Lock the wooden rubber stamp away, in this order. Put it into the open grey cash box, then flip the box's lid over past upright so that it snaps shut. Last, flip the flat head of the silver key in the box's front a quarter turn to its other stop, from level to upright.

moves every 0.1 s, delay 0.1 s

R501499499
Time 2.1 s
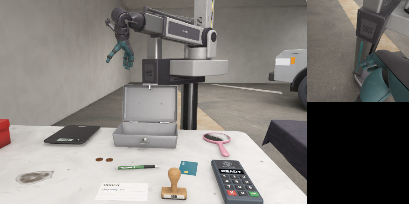C511 R455505525450586511558523578093t515490622i521603619m504605623r487605619l472601598e484460513

R505501492500497501500t500504500i500497501m500496500r500496500l500498501
R510505480501492501500t500507500i500494502m500493500r500493500l500495503
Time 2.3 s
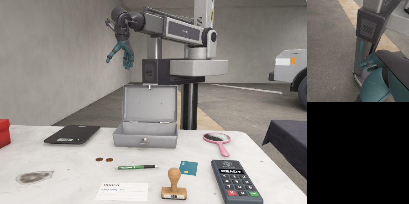C511 R455505525450586510557524579093t515490622i521603619m504605623r487605619l472601598e484460513

R515508467502488502500t500510500i500491503m500490500r500490500l500493504
R518509458501485503500t500510500i500490503m500489500r500490500l500493503
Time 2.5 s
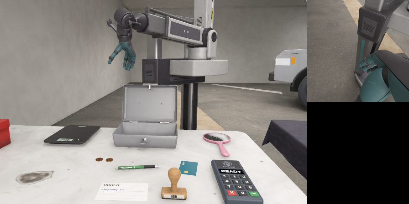C511 R457507519449586508551523583089t515495622i521599620m504600623r488600620l472598600e487461510

R520511455501483503500t500511500i500489502m500489500r500489500l501493503
R520512454501482503500t500511500i500489501m500489500r500489500l501493503
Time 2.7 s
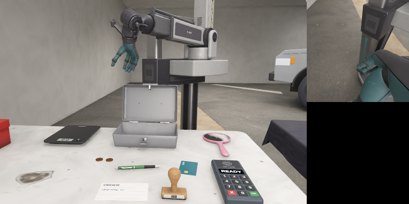C511 R461509509446584502540523589076t515502622i521593622m504593623r488593620l472593602e493463504

R520511454501482502500t500505500i500497500m500499500r500495500
R520511455502482502500t501517499i500492501m500496500r500496500l500495502
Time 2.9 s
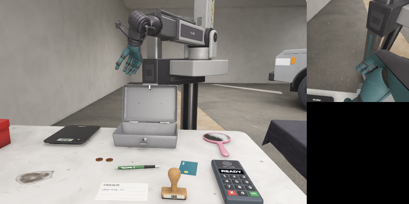C511 R466512499444583496527523594063t515508622i521586623m504586623r488586620l473589604e501466497

R520512456501482503500t500497500i500498500r500499500l499500500
R519512456501482503500t500498500m500496500r500498500l500498501
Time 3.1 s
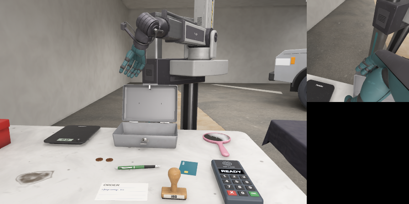C511 R470514489444582490513522597055t515515622i521583623m504586623r488585620l472587605e507469490

R519513457501482502500t500496500i500502500m500499500
R518513457501482503500t501515498i500495500m500495499
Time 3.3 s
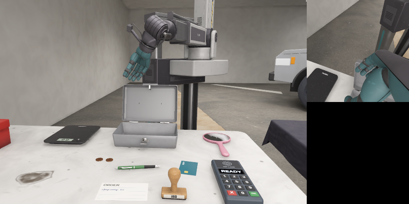C511 R474517479444581483500521598058t515510622i521583623m504584623r488584620l472586605e514472484

R518513458501482503500t500500499i500499500m500499500
R518513458501482502500t500503500i500501500m500499500
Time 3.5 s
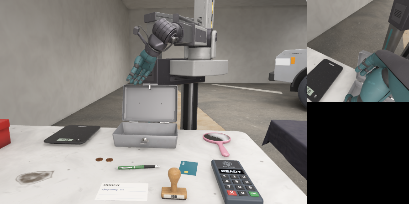C511 R478520469445580476486519597049t516518622i521581623m504582623r488584620l473585605e520475479

R517513459501482503500t499493501i500503500m500502501
R517514459501482503500m500501500
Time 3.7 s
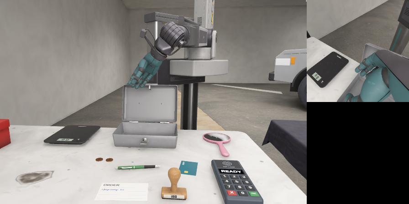C511 R482523460447579470472518594052t515515622i521583623m504582623r488584620l473585605e525478474

R517513460501482503500t500497500
R517513461501482502500
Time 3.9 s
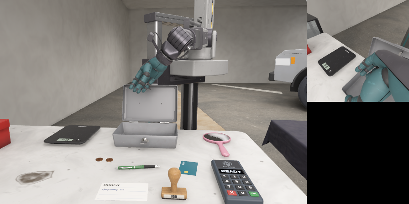C511 R485526451450578464459516590056t515512622i521583623m504583623r488584620l473585605e530482470

R517514461502482502500
R516515461501482503500
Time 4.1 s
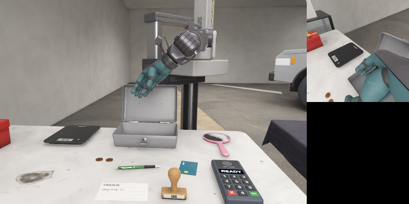C511 R489529442454578458447514584056t515512622i521583623m504583623r488584620l473585605e534485466

R515515461501482503500
R515515462501482503500
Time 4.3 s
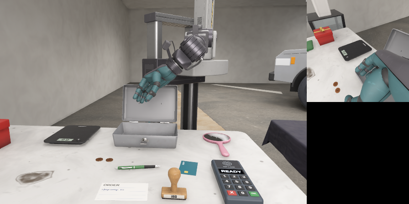C511 R493533433458577453436511576056t515512622i521583623m504583623r488584620l473585605e538489462

R515515463501482503500
R515515463502482502500
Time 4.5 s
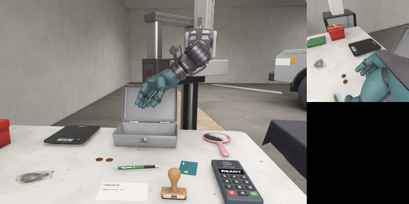C511 R496536424463577448426509567056t515512622i521583623m504583623r488584620l473585605e541493459

R514515463502482502500
R514516464501482503500
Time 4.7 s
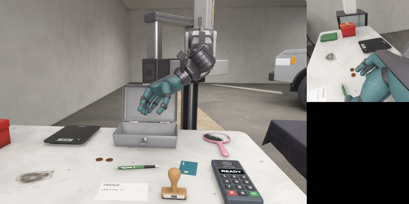C511 R500539416469578445418506556056t515512622i521583623m504583623r488584620l473585605e543496455

R514516465501482503500
R513515465501482503500
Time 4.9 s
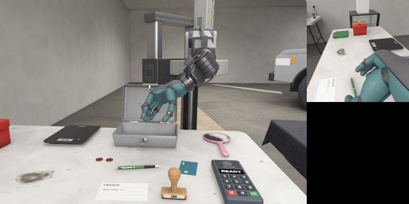C511 R503543408474577442410504544056t515512622i521583623m504583623r488584620l473585605e545500452

R512516465501482502500
R512517466501482502500
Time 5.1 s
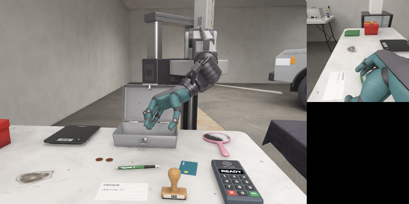C511 R507547400481578440405501532056t515512622i521583623m504583623r488584620l473585605e546504449

R512516467501483503500
R511516469501483503500
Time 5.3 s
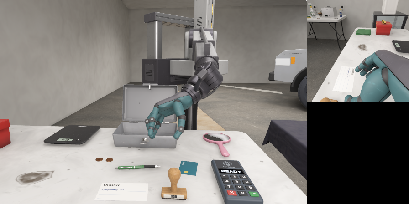C511 R510551392488578439402499519056t515512622i521583623m504583623r488584620l473585605e546508446

R509514474501485502500
R507509481501489501500
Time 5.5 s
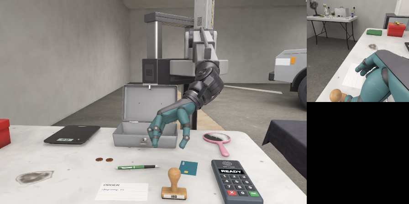C511 R512554386494579438400497506056t515512622i521583623m504583623r488584620l473585605e546511442

R504505489500494501500
R501502496500498500500
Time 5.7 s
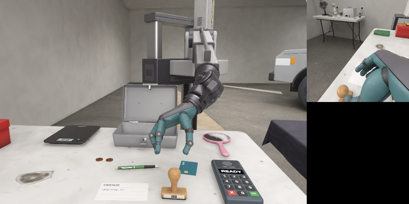C511 R514556382497579439400496499056t515512622i521583623m504583623r488584620l473585605e546513440

hold
R500499500
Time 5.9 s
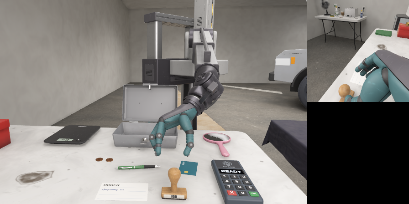C511 R514556381498579439400496498056t515512622i521583623m504583623r488584620l473585605e545514440

hold
hold
R504507496500504500500t500502500i500501500m500498500r500499500l500498501
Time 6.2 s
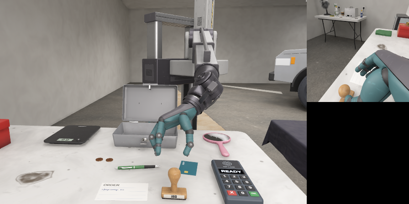C511 R514556382498579439400496498056t515512622i521583623m504583623r488584620l473585605e545514440

R507514492500507499500t500504500i500498500m500496500r500496500l500496501
R506519488
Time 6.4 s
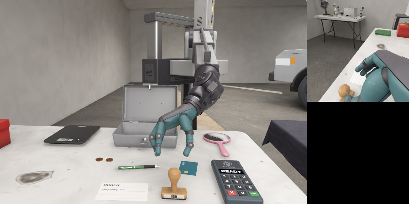C511 R514557381497579439400496501056t515512622i521583623m504583623r488584620l473585606e546515438

R502520486t500503500m500497500r500496500l500497501
R500517487
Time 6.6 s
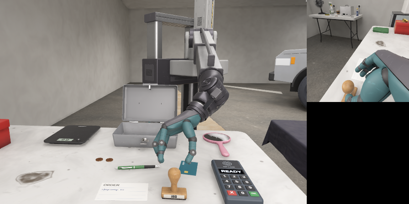C511 R516561378495579439400497504051t515515622i521582623m504580623r488581620l473582606e548518435

R500512490i500499500
R500506495
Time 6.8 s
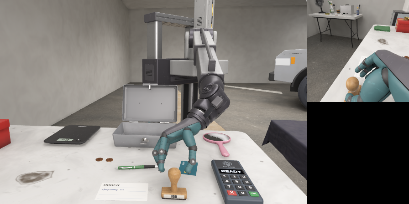C511 R515566375495579439400497504049t515516622i521581623m504579623r488579620l472581607e548522432

hold
Ri500499500
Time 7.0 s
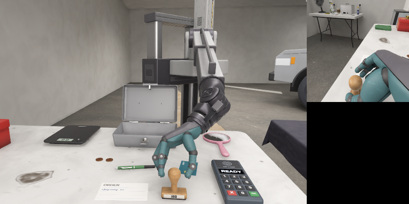C511 R515567374495579439400497504048t515517622i521581623m504579623r488579620l472580607e548524430

Rt500504500i500495500m500496500r500496500l500497501
Rt500507500i500492500m500493500r500493500l500493501
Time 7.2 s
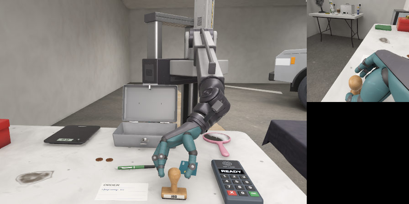C511 R515567374495579439400497504047t515517622i521580623m504578623r488579620l472580607e548524430

Rt500510500i500493500m500490500r500490500l500490501
Rt500510500i500493500m500489500r500489500l500489501
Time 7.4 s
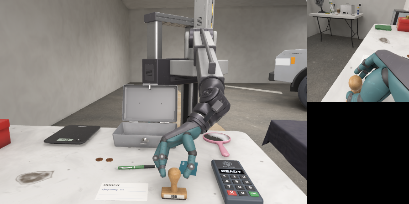C511 R515567374495579439400497504038t515521622i521575623m504573623r488574620l472576608e548524430

Rt500510500i500492500m500489500r500489500l500489500
Rt500509500i500491500m500498500r500494500l500496500
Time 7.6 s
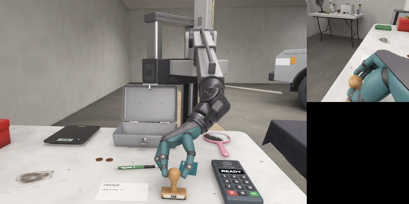C511 R515567374495579439400497504028t516527622i521571623m504567623r488567620l472569608e548524430

Rt499498499m500501499r500495500l500496500
Rt500509497i500493499m500496498l500497500
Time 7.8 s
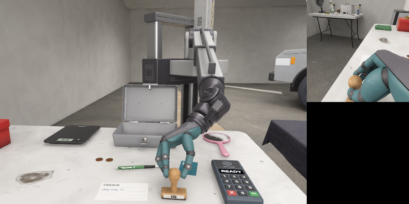C511 R515567374495579439400497504026t516527623i521568624m504567624r488563620l472565608e548524430

Rt501517494i499491498m500493498
Rt501515496i499493499m500495499
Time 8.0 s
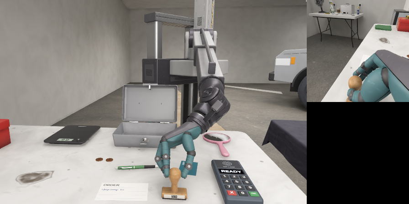C511 R515567374495579439400497504025t515526622i521567623m504566623r488561620l472563608e548524430

Rt501516495i499492498m500495499
Rt501516494i500490498
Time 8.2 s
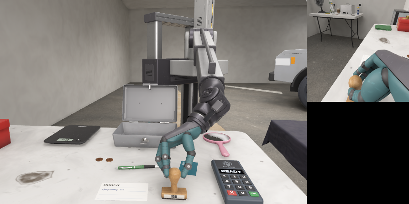C511 R515567374495579439400497504024t515527622i521568623m504566623r488560620l472562608e548524430

hold
Rt502516495m501494498
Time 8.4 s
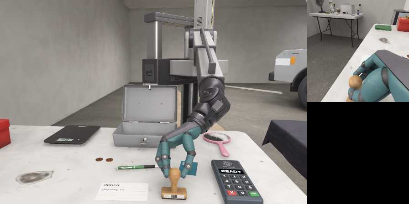C511 R515567374495579439400497504024t515528622i521567623m503566623r488560620l472562608e548524430

Rt502515495i499490498
R500492502
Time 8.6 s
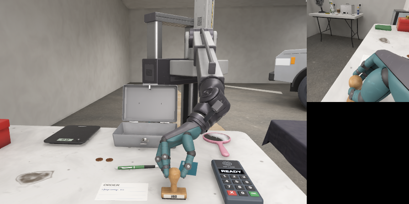C511 R515567374495579439400497504024t515528622i522567623m504566623r488560620l472562608e548524430

R500478507
R499466515502500500500
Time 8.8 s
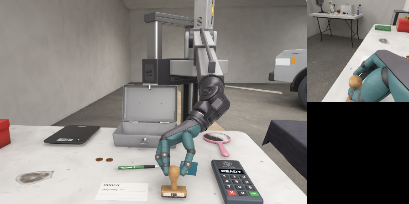C511 R515565375495579439400497504024t515528622i521567623m504566623r488560620l472562608e547522431

R497459524507500500500
R496464530512499500500t502517495i499489498m500493498
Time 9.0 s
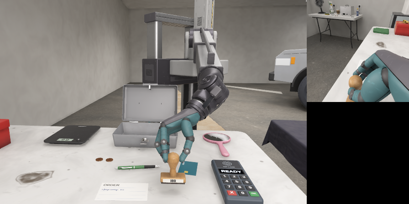C511 R514557379495581441400497504024t515528622i521567623m504566623r488560620l472562608e547516434

R496478532516499500500t502519493i499488497m500492497
R496489531519499500500t502521493i499486497
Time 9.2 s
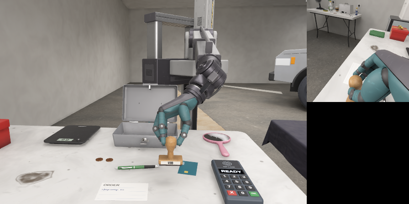C511 R513550386495586449400496503024t516528622i521568623m504566623r488560620l472562608e546506438

R497495530520498500500m501492497
R497496530519498499500i499487497
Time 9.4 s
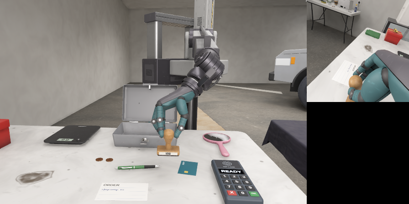C511 R512548394496593462400496501023t516528622i521567623m503566623r488560620l472562608e545501440

R496497530519499499500
R496497529520499500500
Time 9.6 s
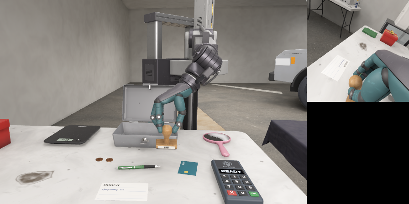C511 R511548401497597476400497500023t516528622i521567623m504566623r488560620l472562608e544498441

R497497529520498500500
R497497529520498500500
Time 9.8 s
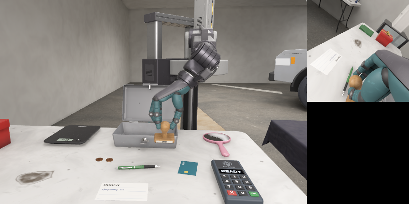C511 R510547408497599490400497498023t516528622i521567623m504566623r488560620l472562608e543496442

R497498530520499500500
R496499532520499500500
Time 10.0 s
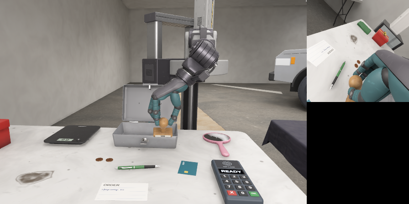C511 R509547415497600505400497496023t516528622i521567623m504566623r488560620l472562608e542494442

R495501534520498499500
R494503537520498499500
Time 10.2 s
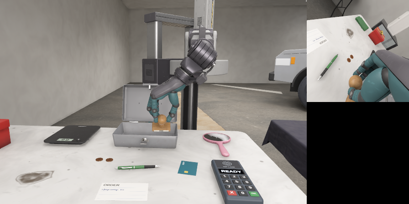C511 R508546423497598519400498495023t516528622i521567623m504566623r488560620l472562608e541494443

R492505541520499500500
R491508545519499500500
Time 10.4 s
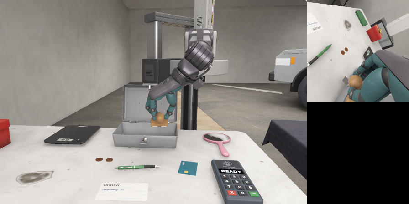C511 R506547432498594533400500493023t516528622i521567623m504566623r488560620l472562608e539495445

R490511548519499500500
R489512548519498500500
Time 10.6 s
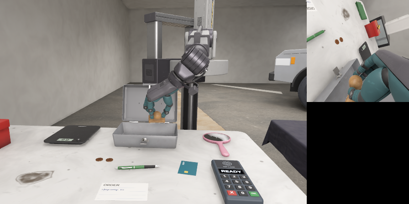C511 R504549443497589546400501492023t516528622i521567623m504566623r488560620l472562608e538497449

R489513548519499500500
R491511541516499500500
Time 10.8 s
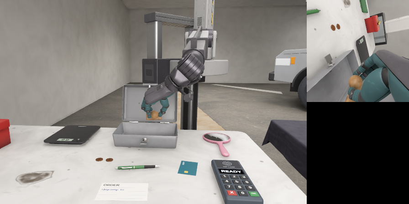C511 R501551454497582558400502491023t516528622i521567623m504566623r488560620l472562608e536502454

R493509531512499500500
R496506519507499500500
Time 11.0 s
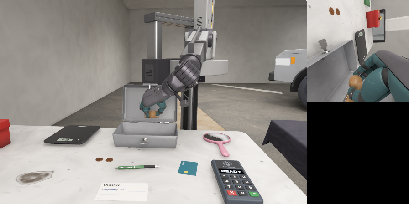C511 R499554463496575566401504490023t516528622i521567623m504566623r488560620l472562608e534506458

Rt502518495i499489498
Rt502515495i499490498
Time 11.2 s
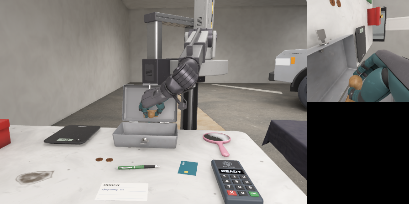C511 R498555467496572569401504490023t516528622i521567623m504566623r488560620l472562608e533508461

R501500499t501514496m500493497
hold
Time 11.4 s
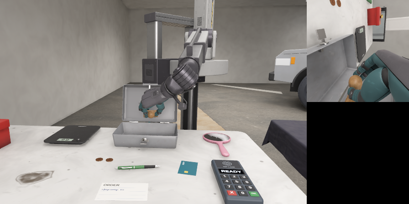C511 R498555467496572569401504490024t516528622i521567623m504566623r488560620l472562608e533509461

R500507499
R500521498
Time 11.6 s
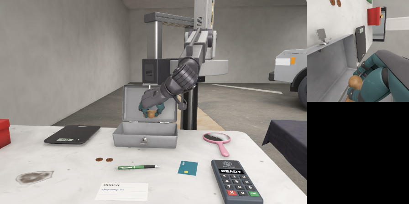C511 R498555467496572569401504490024t516527622i521567623m504565623r488560620l472562608e533509461

R500531498
R500535498
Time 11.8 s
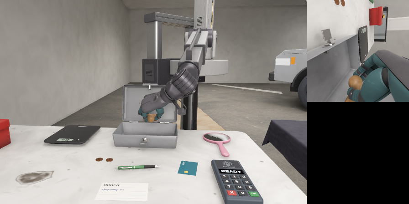C511 R498561466496572569401504490024t516527622i521567623m503565623r488560620l472562608e533512461

R501531498t501518494i500490498
R501523498t501520493i500489497m501493497
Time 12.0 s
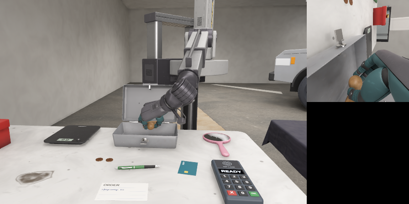C511 R498569466496572569401504490024t516527622i521567623m503565623r488560620l472562608e532519460

R501516499t501522492i500487497m501492497
R501513499t501518494i499489498m501493498
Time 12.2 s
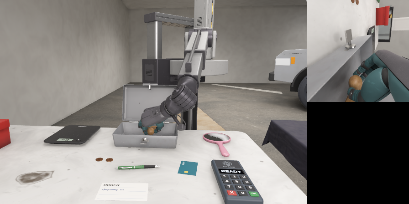C511 R498573466496572569401504490023t516528622i521567623m504565623r488560620l472562608e532524459

R501509500t500515495i499491498
hold
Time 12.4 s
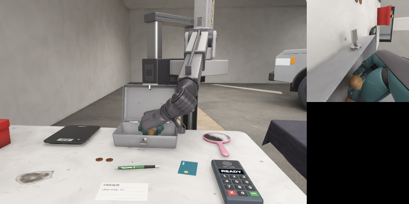C511 R498576466496572569401504490024t516528622i521567623m504566623r488560620l472562608e532527459

hold
hold
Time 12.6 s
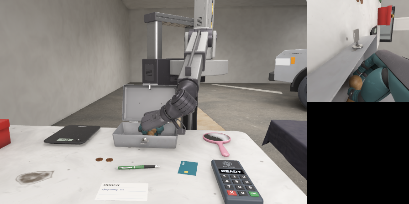C511 R498576466496572569401504490024t516527622i521567623m504565623r488560620l472562608e532528459

R501500499
hold
hold
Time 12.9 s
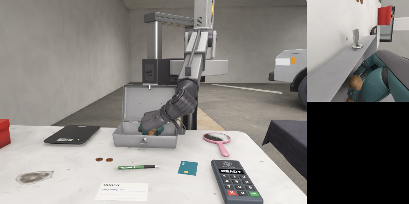C511 R498576466496572569401504490024t516527622i521567623m504565623r488560620l472562608e532528459

hold
R501500499
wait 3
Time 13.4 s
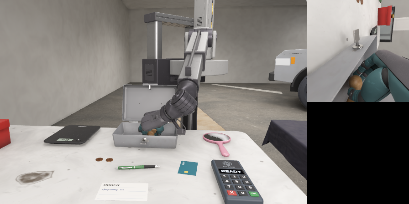C511 R498576465496572569401504490024t516527622i521567623m504565623r488560620l472562608e532528459

Rt500508498i500495499m500497499
Rt501500500i500501500m500501500
Rt500499500r500501500l500501500
Rm500501500
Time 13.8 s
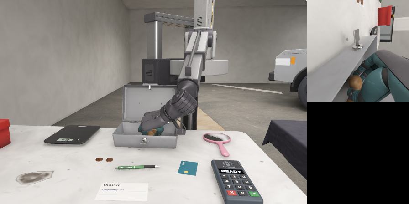C511 R498576465496572569401504490026t516526622i522568623m504566623r488560620l472562608e532528459

Rt500499500i500501500m500501500r500502500l500502500
Rm500501500r500502500l500502500
Rt500495500i500505500m500505500r500505500l500505500
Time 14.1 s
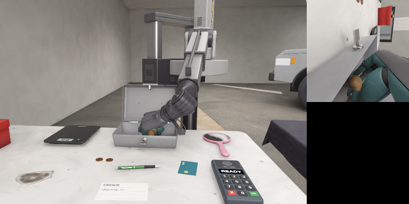C511 R498577465496572569401504490028t516525622i521569623m504567623r488561620l472563608e532528459

Rt499493500i500507500m500508500r500511500l500511500
Rt499491500i500510500m500511500r500516500l499515499
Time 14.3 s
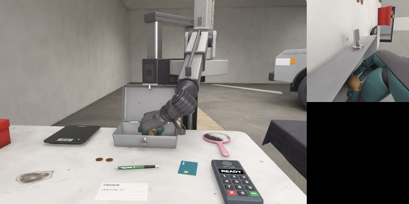C511 R498577465496572569401504490030t516524622i521570623m504569623r488563620l472565608e532528459

Ri500506500l500513499
Rt500497500
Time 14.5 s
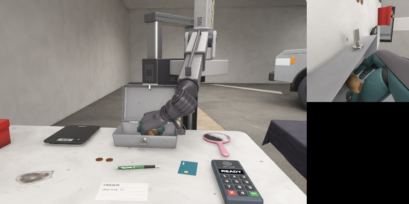C511 R498576465496572569401504490042t515519622i521576623m504575623r488572620l472574608e532528459

hold
hold
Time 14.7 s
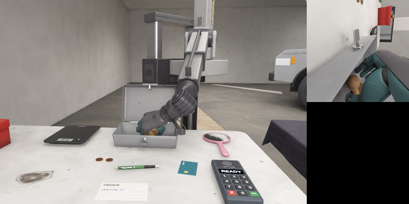C511 R498576465496572569401504490048t515516622i522579623m504579623r488579620l472580607e532528459

hold
R501493498
R502482494
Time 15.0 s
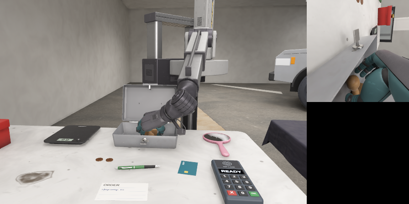C511 R498576465496572569401504490049t515516622i522579623m504579623r488579620l472581607e532528459

R501472492499503501500t500498500i499502500m500502500r500503499l500503499
R500467494496506502500t500494500i499506500m500506500r500506499l500506498
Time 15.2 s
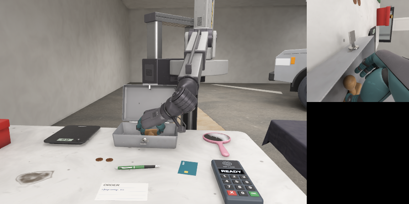C511 R498573464496572569401504490049t515516622i522579623m504579623r488579620l472581607e533524458

R499464496494510503500t500491500i500509500m500509500r500509500l500508498
R499462498492513504500t500489500i500511499m500511500r500511500l500508497
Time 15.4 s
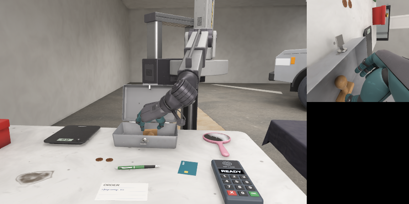C511 R498566463498574567400502494053t515514622i521581623m504582623r488582619l472584606e532518457

R498463499491514504500t500489500i500510499m500511500r500510500l500508497
R498463500491514505500t500489500i500510498m500511500r500509500l500508497
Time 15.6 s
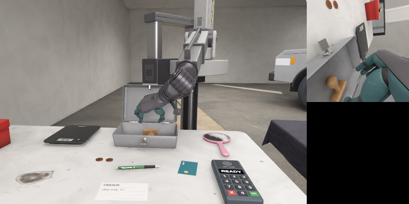C511 R498557462502578562400500504066t515507623i521588623m504588623r488588620l472589604e530510456

R498464500491514505500t500489499i500510497m500511499r500511500l500508496
R498464499491514504500t500490499i500509497m500510499r500509501l499508496
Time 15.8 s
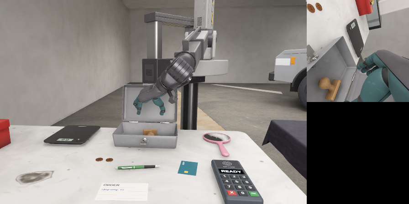C511 R497549462506583556401497515079t515500623i521594622m504595623r488595619l472594602e528502457

R499463499490515504500m500506500
R499463499490515504500t500496500r500503500
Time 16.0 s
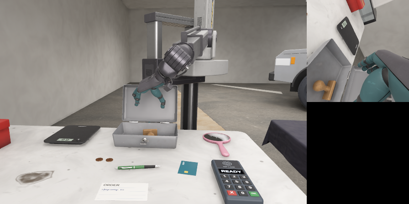C511 R497542462509587549403496526093t515494622i521601620m504602623r487602620l472599600e526494457

R499465501491514504500r500502499
R499467503491514505500
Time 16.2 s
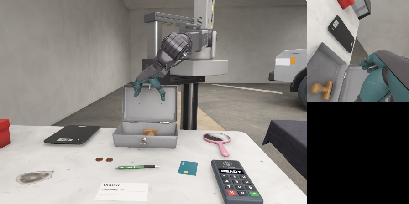C511 R496533461512591540407495537093t515491622i521603619m504605623r487604620l471602598e525485458

R499471507491514505500
R500475512491515504500
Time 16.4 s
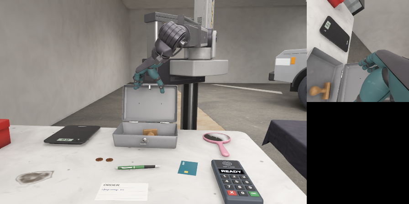C511 R496526462512594532412495547093t515490622i521603619m504605623r487605620l471602598e523478459

R500479517491515504500
R501484522491514504500
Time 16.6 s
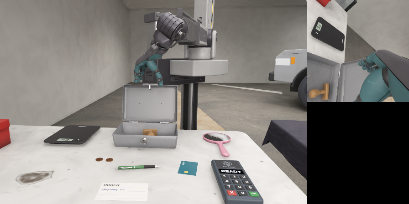C511 R495521464513596523418497558093t515490622i521603619m504605623r487606620l471602598e522472463

R501490528491514504500
R501494532491514504500
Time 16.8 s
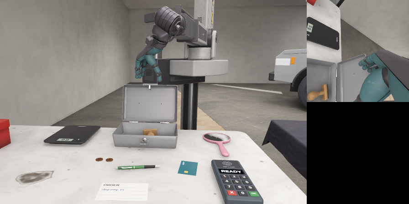C511 R495517469512598515425499566093t515490622i521603619m504605623r487606620l471602598e521468469

R501498536491514504500
R502501539491514504500
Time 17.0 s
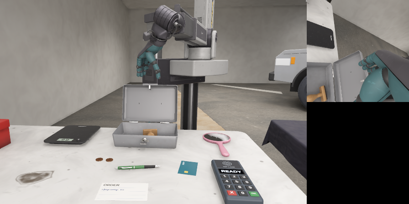C511 R495516475510599506433502574093t515490622i521603619m504605623r487606620l471602598e520466477

R502502539491514504500
R502502538491514504500
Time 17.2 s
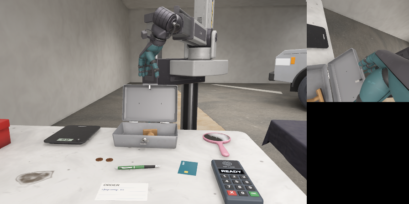C511 R495516484507600498441506581093t515490622i521603619m504605623r487606620l471602598e520466488

R502502533493512504500
R502501524495509503500
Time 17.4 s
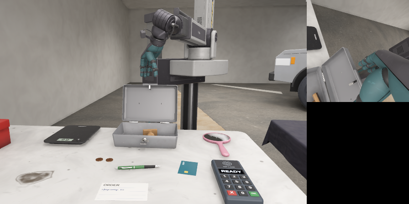C511 R495517492504599490450511586093t515490622i521603619m504605623r487606620l471602598e521465498

R502500514497505502500
R501500505
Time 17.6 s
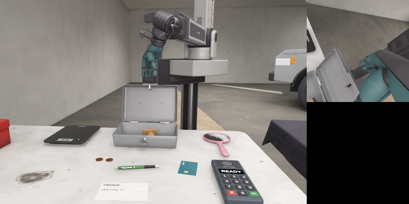C511 R495517498500599485456514589093t515490622i521603619m504605623r487606620l471602598e522465504

hold
hold
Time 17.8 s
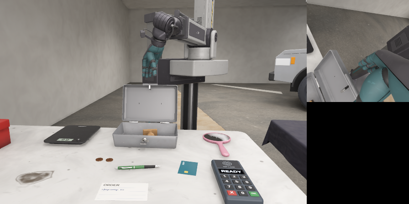C511 R495517499499599484458514589093t515490622i521603619m504605623r487606620l471602598e522465506

hold
R501512501
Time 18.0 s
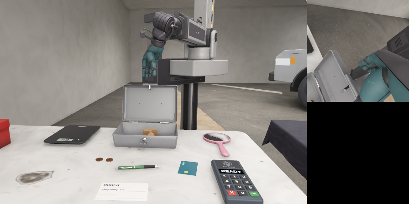C511 R495517499499599484457514589093t515490622i521603619m504605623r487606620l471602598e522466506

R501526502
R501532502
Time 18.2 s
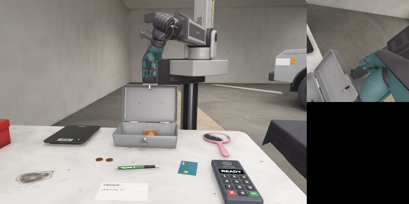C511 R495519499499599484457514589093t515490622i521603619m504605623r487606620l471602598e522467506

R501532502
R501529498
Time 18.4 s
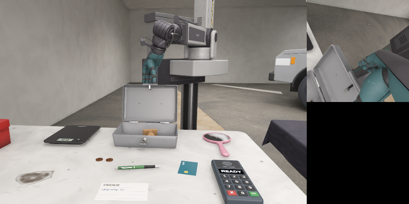C511 R495526500499599484457514589093t515490622i521603619m504605623r487606620l471602598e522473507

R500522492
R499508484
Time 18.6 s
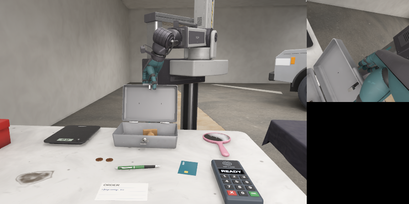C511 R495533500499599484457514589093t515490622i521603619m504605623r487606620l471602598e522479507

R499495477
R499490473
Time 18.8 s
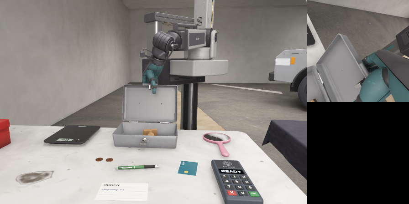C511 R495536497499599484458514589093t515490622i521604619m504605623r487606620l471602598e521481503

R499491472
R499493469i501499500
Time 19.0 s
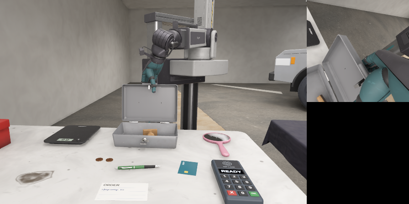C511 R494534491499599484458514589093t515490622i521604619m504605623r487606620l471602598e521479498

R498494465
R498494464
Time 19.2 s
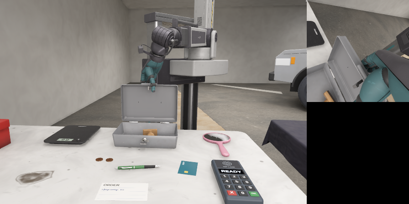C511 R494532484499599485458514589093t515490622i521604619m504605623r487606620l471602598e520478491

R498492464
R498485465
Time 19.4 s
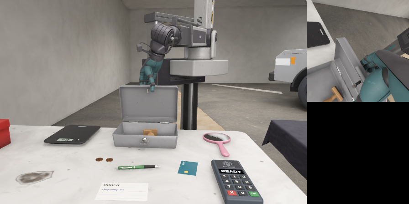C511 R493531476499599485458514590093t515490622i521604619m504605623r487606620l471602598e519477484

R499478468
R499478475
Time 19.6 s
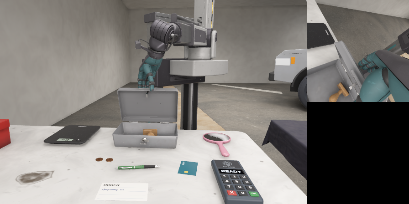C511 R493528469499599485458514590093t515490622i522603619m504605623r487606620l471602598e518474476

R500482483
R501490491
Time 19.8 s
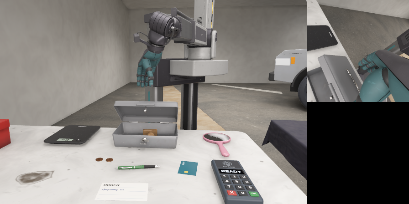C511 R492523463500599485458514590093t515490622i522603619m504605623r487606620l471602598e517470470

R501496497
hold
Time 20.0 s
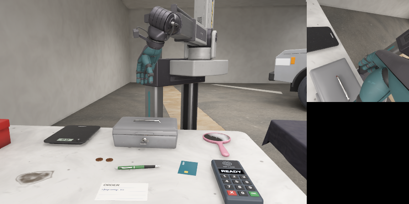C511 R492520461500599485457514589093t515490622i522603619m504605623r487606620l471602598e517468468

hold
hold
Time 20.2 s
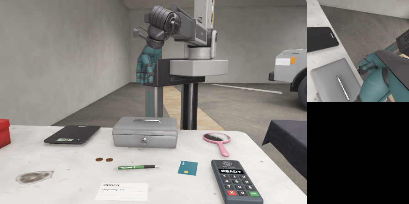C511 R492520461500599484457514589093t515490622i522603619m504605623r487606620l471602598e517468468

Ri499500500m500495501
Ri497500500m500474499r500482503l501494503
Ri495500500m501447484r500456497l502474507
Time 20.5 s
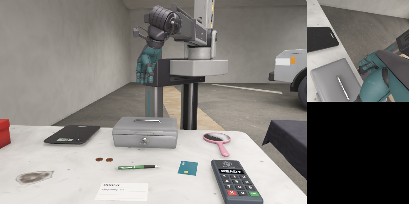C511 R492520461500599484457514589093t515490622i521603619m504604623r487606620l471602598e517468468

Ri495500500m502442467r503434472l507444495
Rm503460466r504445456l509440473
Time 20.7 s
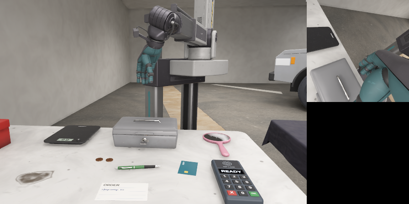C511 R492520461500599484457514589086t515490622i519604619m504577622r487586623l472593602e517468468

Rr503471463l507460469
Rm501495491r501495485l504485479
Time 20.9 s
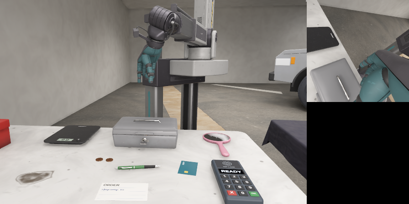C511 R492520461499599484457514589068t515490622i516603619m505542596r490539598l477548596e517468468

Rr500499497l502497493
R501500499t500502500i500498501r500499497l502499494
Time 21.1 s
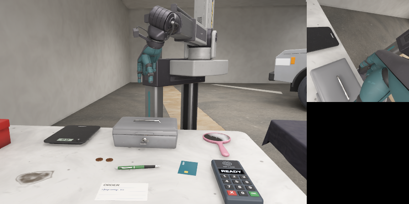C511 R492520461500599484457514589065t515490622i515603618m506537588r491532581l480534577e517468468

R501504495503497501500t500505500i500495501
R502509490507493501500t500509500i500493502
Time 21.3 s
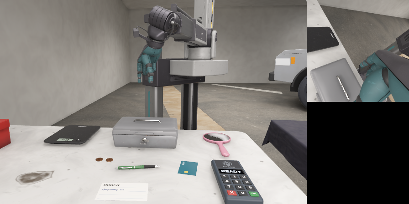C511 R492520460500599484457514589065t515490622i515603619m506537587r491532581l481533574e517468468

R503513486511491502500t500510500i500491502l501500499
R503516484512489503500t500511500i500494502
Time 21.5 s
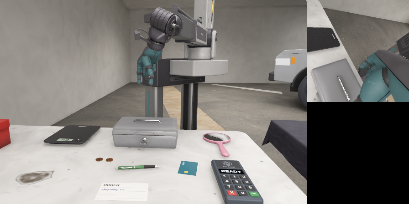C511 R492522459499599489453509588058t515495622i515599620m506537587r491531579l481533571e518470465

R503516483513488503500t500511500i500495501
R503516484513488503500t500511500i500495501
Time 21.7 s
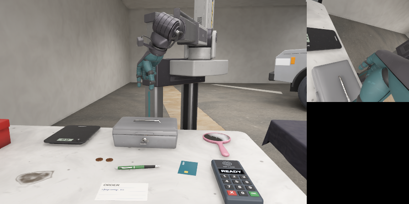C511 R493526456498600499446500584049t515501622i516594621m506537587r491531579l481533571e520475459

R503516484513488503500t500509500i500492501
R503517484513488503500t500507500i500493501
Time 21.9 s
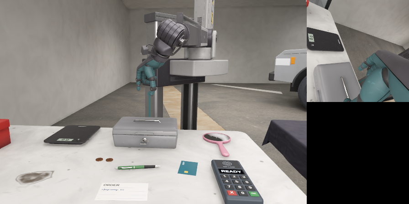C511 R493529452495600509438490578041t515508622i516591622m506537587r491531579l481533571e523481453

R503516484512488503500t500505500i500492501
R504516484512488503500t500504500i500491501
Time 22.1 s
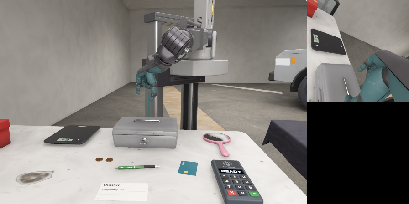C511 R493533449492598518432481570033t515513622i516586622m506537587r491531579l481533571e525487447

R504517484513488503500t500503500i500492500
R504519485513488503500t500504500i500492500
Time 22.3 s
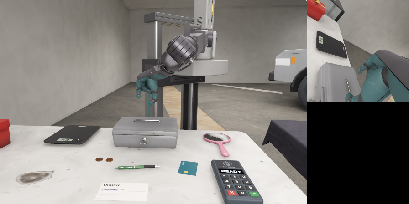C511 R494536446488596527426473562028t515516622i516581623m506537587r491531579l481533571e529493443

R504520487512488503500t500506500i500493500
R505521488512488503500t500499500i500499500
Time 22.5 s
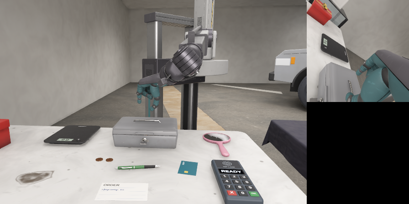C511 R494541443483592535421466551023t515518622i516576623m506537587r491531579l481533571e532499438

R504523489513488502500t500502499i500493499m500499498r500500498l501500499
R504524490513487502500t500499500i500498500m500500499r500500499l501500500
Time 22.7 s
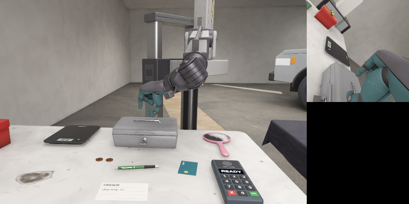C511 R495545441477588542418460540019t515521622i516573623m506537587r491531579l481533571e535506436

R505524491512487503500t500504500
R505525493512488503500t500504499i500496499
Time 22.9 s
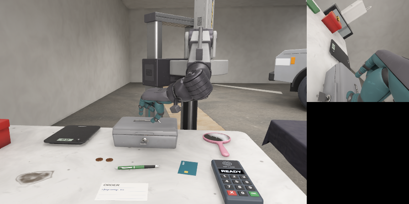C511 R495550439471583548415455527017t515520622i516569623m506536586r491531578l481532570e538514434

R504527494512488503500t500503500i500501500m500500501
R504527494511489503500t500502500
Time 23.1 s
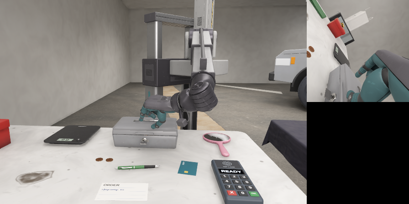C511 R496556437465577553414451515016t515522622i516569623m506537586r491531578l482532570e542522433

R503525496509492502500i499503500
R502521498506494501500
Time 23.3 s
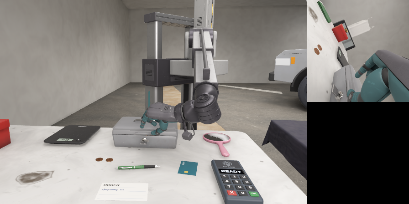C511 R496562436458571556415448503015t515524622i516570623m506537587r491531578l482532570e545530434

R502512499
R502504500501499500500
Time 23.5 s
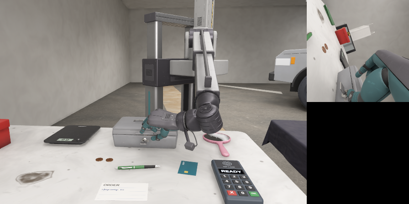C511 R496566436455568558415447496015t515524622i515570623m506537587r491531578l482532570e546536434

R501500500
hold
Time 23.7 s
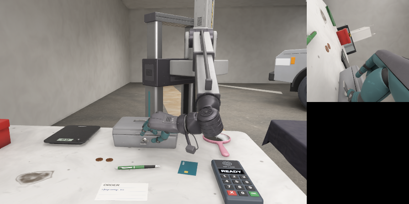C511 R497568436455568558415447495014t515524622i515570623m506537587r491531578l482532570e546538434

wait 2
R501499500
hold
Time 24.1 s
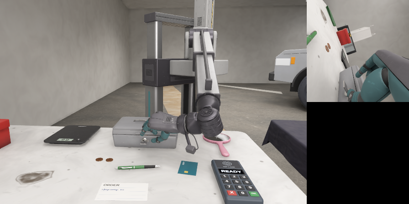C511 R497568436455568558415447495014t515524622i515570623m506537587r491531578l482532570e546537434

R500499500
hold
R501499500
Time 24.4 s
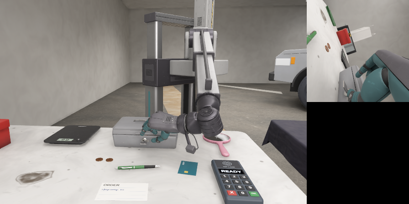C511 R496567436455568558415447495014t515524622i515570623m506537587r491531578l482532570e546537434

hold
R499503502t499502500i500499500
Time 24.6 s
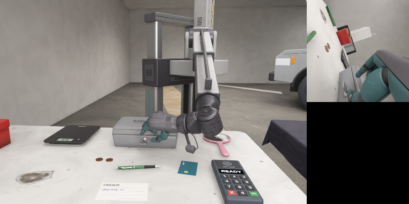C511 R496567436455568558415447495014t515524622i515570623m506537587r491531578l482532570e546537434

R496510506499501500500t500504499i501498500m500500499
R494513508499502500500t501512497i502490499m500499497r500499497l501499498
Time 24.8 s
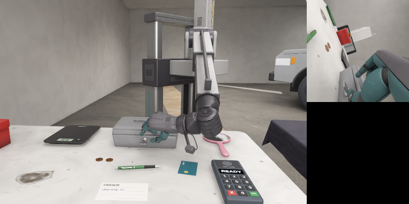C511 R496568437455568558415447496013t515525622i515570623m506537587r491531578l482532570e546538435

R495512507t500501500i500500501m499500500r501500500l501500501
R496510505t500501500i499500500m500500501l501500501
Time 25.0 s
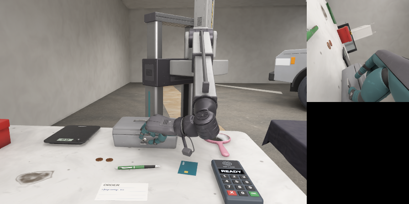C511 R494571438456568558415447497004t516531620i516565622m506536585r491531577l482532569e544540436

R496508504t501509498i501491498m500499498r500500498l501500499
R497505503t500497501i500501500m500500501r499500500l500501501
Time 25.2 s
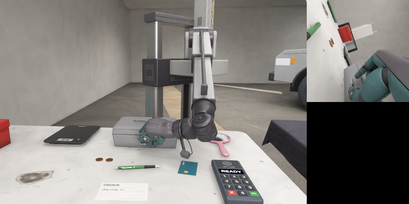C511 R493574439456568558415447497007t515530621i515567623m506536587r492531578l482532570e543542437

R500502501m500500501
Rt499493502i499507501r500500501
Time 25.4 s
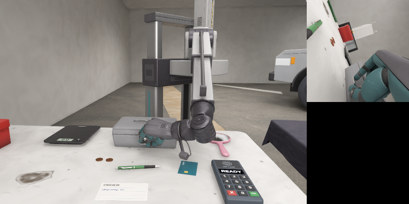C511 R493575440456568558415447497004t516531621i516564622m506536586r491531577l482532570e542543437

R501500500t499500501
Rt500506500i500498500
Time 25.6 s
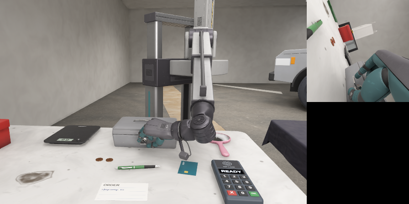C511 R493575440456568558415447497010t515527622i515568623m506536587r491531578l481533571e542543437

Rt500507500
Rt500506500i500496500
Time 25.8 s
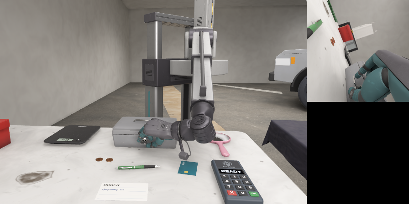C511 R493575440456568558415447497006t515531622i515567623m506536587r491531578l482533571e542543437

Rt500505500i500496500
Rt500505499i501495499
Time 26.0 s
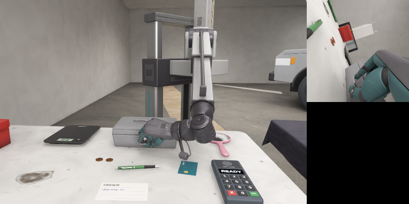C511 R493575440456568558415447497002t515533622i515565623m506536587r491531578l482533571e542543437

Rt500499499i501495499
Rt500507497i501494499m500500499l501500500
Rt502523490i503480494m500499497r500499496l501499497
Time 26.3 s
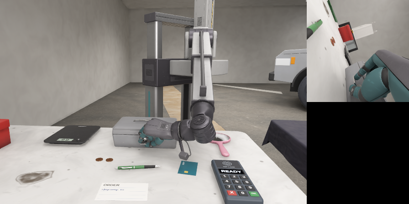C511 R493575440456568558415447497000t515534622i516562622m506536587r491531578l482533571e542543437

Rt504536481i506466486m500498496
Rt505538477i507463482m500498496r500499496l502499496
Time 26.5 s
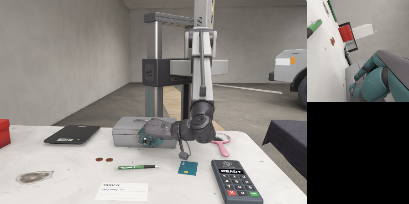C511 R493575440456568558415447497000t516536622i516560622m506536586r492531578l482532570e542544437

Rt505537477i508465480m500498496r500499496l502500496
Rt504537478i507465480m500498496r500499496l502500496
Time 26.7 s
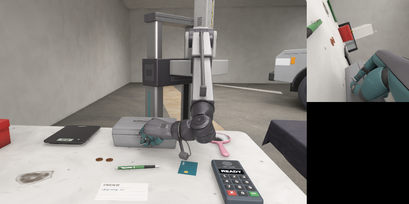C511 R493575440455568558415447497000t517541620i517555621m506535584r492530575l482531567e542544438

Rt504536478m500498496r500499496l501499496
Rm501499496r500499496l501499496
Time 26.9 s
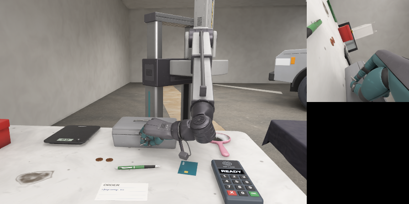C511 R493575440455568558415447497000t517542621i517555621m506534582r492530573l483531564e542544438

R501500499500500499500
R500499499500499496500i508465479m501499496r500499496l500500497
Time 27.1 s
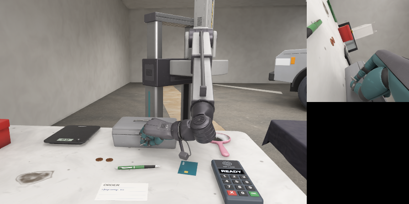C511 R493575440455568558415447497000t517542621i517555621m506534581r492529571l483531562e542544438

R500499499500498491500m500499496r500499496
R500499499500497487500
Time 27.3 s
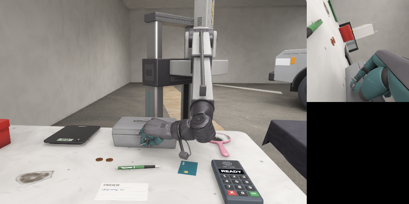C511 R493575440457569558414449497000t518542621i517555621m507534580r492529569l484530560e542543438

R499499499500496484500m500499496r500500496l500501498
R499499500501495482500m500499496
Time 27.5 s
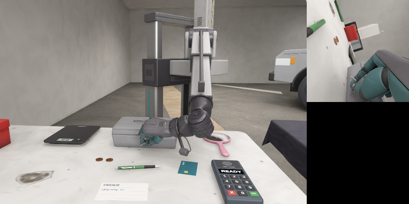C511 R493575440462573557410457495000t518543621i517555621m507534578r492528567l483530559e541539439

R499499500501495482500
R499499499501495482500m500499496r500501498l501500500
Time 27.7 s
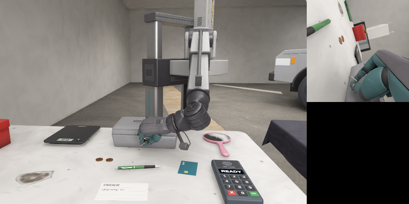C511 R493574440470577556405470491000t518543621i517555621m507533576r492528565l483531557e538534440

R498500499502495481500t502534478m500499496r500501498
R498500499502495481500
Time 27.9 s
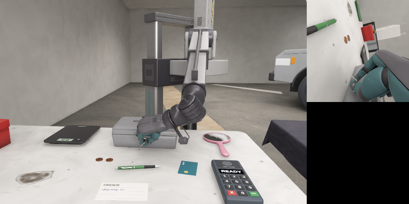C511 R492574440479580556402483487000t518543621i517555621m507533574r492528565l483531557e535529442

R499500499502495482500m500500497
R499500499502495482500
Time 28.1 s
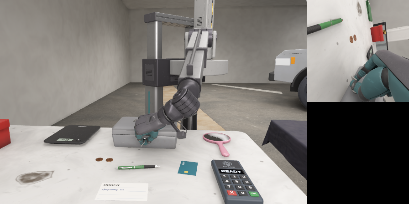C511 R492574440488581557401497483000t518543621i517555621m507532572r492529564l483531556e530525442

R499501499503495482500
R498501499503496482500
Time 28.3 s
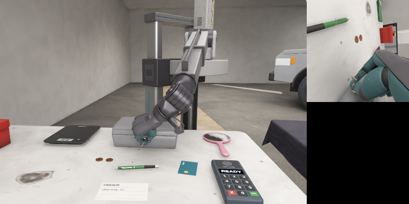C511 R492574440497581558403511480000t519543621i517555621m507532570r492529564l483531556e526521443

R498501499504496482500
R499502499504495482500
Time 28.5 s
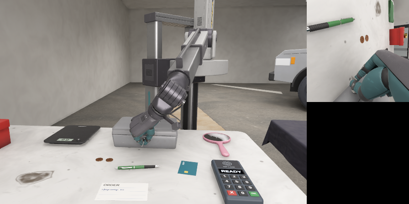C511 R492574440506580560406524477000t519543621i517555621m507532570r492529564l483531556e520519442

R499502499504496482500
R500502499504496484500
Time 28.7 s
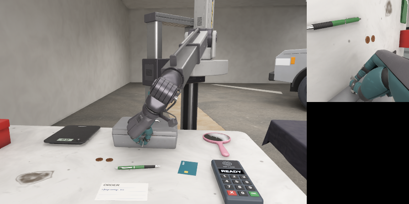C511 R492574440514576563411537474000t520543621i517555621m507532570r492529564l483531556e515517441

R500502499504497486500t499534478
R500501499503498489500
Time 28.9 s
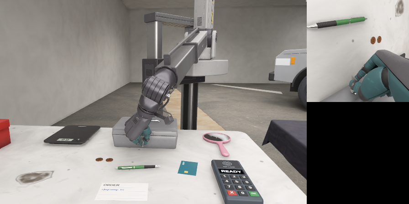C511 R492574440521572566417549473000t520543621i517554621m507532570r492529564l483531556e510517440

R500501500502498493500
R501501500501499497500
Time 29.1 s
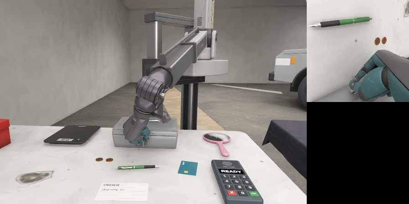C511 R492574440526569568422556473000t520543621i517554621m507532570r492529564l483531556e506516438

R501501500501500499500
hold
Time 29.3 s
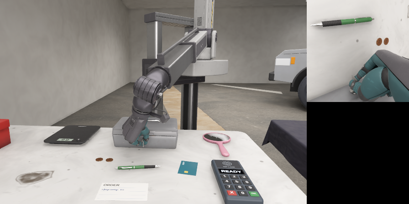C511 R491574440527567569424559472000t520543621i517554620m507532570r492529564l483531556e505516438

Rt497535477i507465479
R501500500500500500500
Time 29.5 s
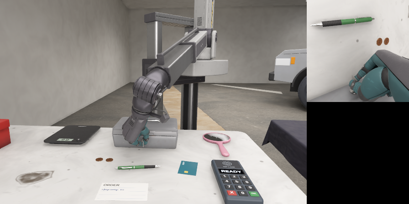C511 R491574440527567569424559473000t520543621i517554620m507532570r492529564l483531556e505517438

hold
hold
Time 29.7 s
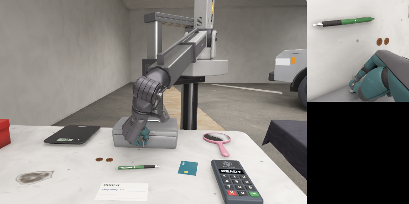C511 R491574440527567569424559472000t520543621i517554621m507532570r492529564l483531556e505516438

hold
R501500500500500500500
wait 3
Rt498533479i507466480
Rt496517492i503482493r500500499
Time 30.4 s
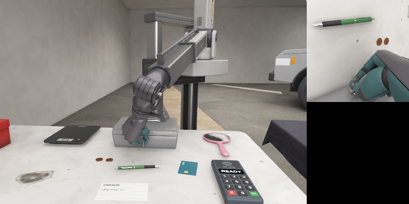C511 R491574440527568568424559472000t520542621i517555621m507532570r492529564l483531556e505516438

Rt499500500i500501500r500501500
Rt500499500r499500500
Rr500500499
Rt500500499i500501500r500500499
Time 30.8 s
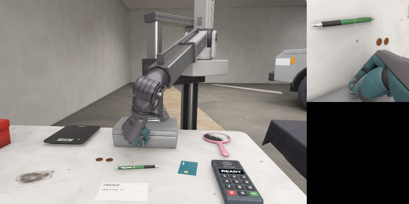C511 R491574440527567569424559472000t521540622i517556621m507532570r492529565l483531557e505516438

Rt499500499i500501500
Rt498495500i499504501m500500502r500500501l500500501
Rt496491500i499508501m500501508r499501505l500500506
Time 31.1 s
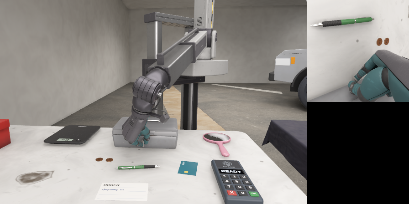C511 R491574440527567569424559472000t521540621i517557621m507532570r493529565l483531557e505516438

Rt495490500i499508501m500501507r499501506l500500505
Rt496495501i499504501m500503511l499500509
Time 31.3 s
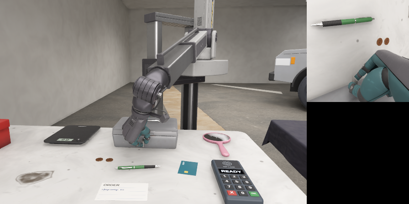C511 R491574440527567569424559472000t519536621i516561622m507532572r492529566l483531558e505516438

Rt498499501i499500500r500501503l499500504
R501499499t499500501i500501500m500502508r500501503l500500506
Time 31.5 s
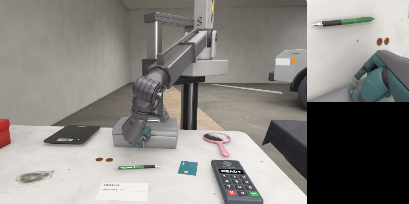C511 R491574440527567569424559472004t516530621i515565623m507534578r492530571l483531562e505516438

R501494497t500496500i500504500r500501503l501500505
R501485495501500501500i500505500m500501503r499501503l501501504
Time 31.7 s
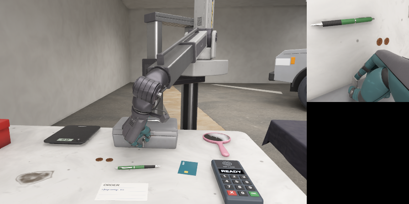C511 R491574440527567569424559472004t516531622i515565623m507535584r492531573l482531565e505516438

R503477494499500503500t500497500i500502500r499501503
R506473493496500506500t500496500i500504500l500501502
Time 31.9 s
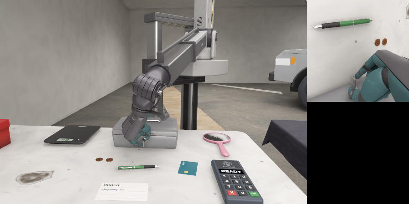C511 R491571439527567569424559473009t516528622i515568623m507536586r492531575l482531568e505514437

R508467493494501510500t500493500i500506500r500500501l500501502
R510463492492501513500t500490500i500509500r500499501
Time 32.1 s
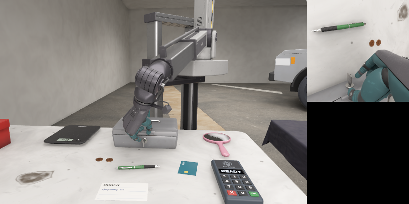C511 R492566437524570567422555471011t515527622i515569623m507536586r491532577l482531569e508508437

R511462492491500514500t500489500i500511500
R511463493492500513500t500489500i500511500
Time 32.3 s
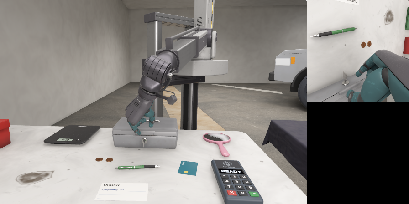C511 R494558435518576562417545469019t515521622i515574623m507536586r491532578l482532570e514501439

R510469494493501511500
R507478495495501508500
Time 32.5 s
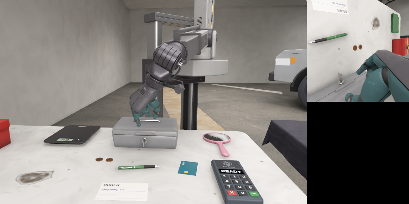C511 R496549433510582557413534466029t515514622i515581623m507536586r491531578l482532570e520494441

R505486497497500505500
R502495499
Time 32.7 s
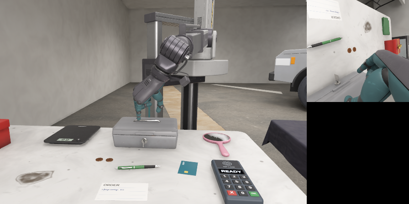C511 R497544432505585553410527465035t515511622i515585623m507536586r491531578l482532570e524490442

hold
hold
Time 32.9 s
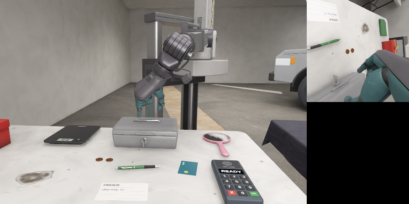C511 R497543432503585552410525465035t515510622i515585623m507536586r491531578l482532570e525489443

hold
hold
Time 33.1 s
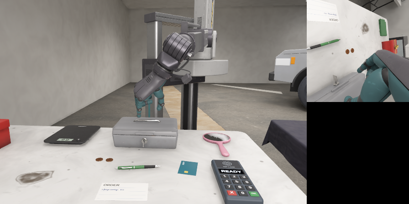C511 R497543432504585552410525465035t515510622i515585623m507536586r491531578l482532570e525489443

hold
hold
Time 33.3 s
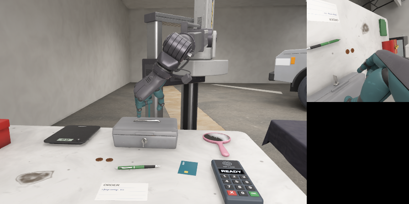C511 R497543432504585552410525465035t515510622i515585623m507536586r491531578l482532570e525489443

hold
hold
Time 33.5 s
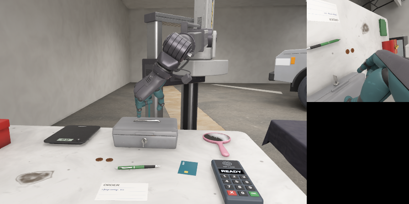C511 R497543432504585552410525465035t515510622i515585623m507536586r491531578l482532570e525489443

hold
hold
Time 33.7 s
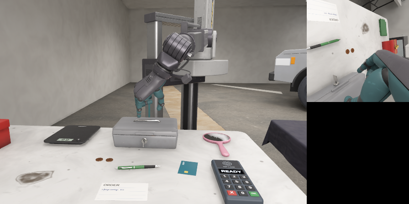C511 R497543432504585552410525465035t515510622i515585623m507536586r491531578l482532570e525489443

done
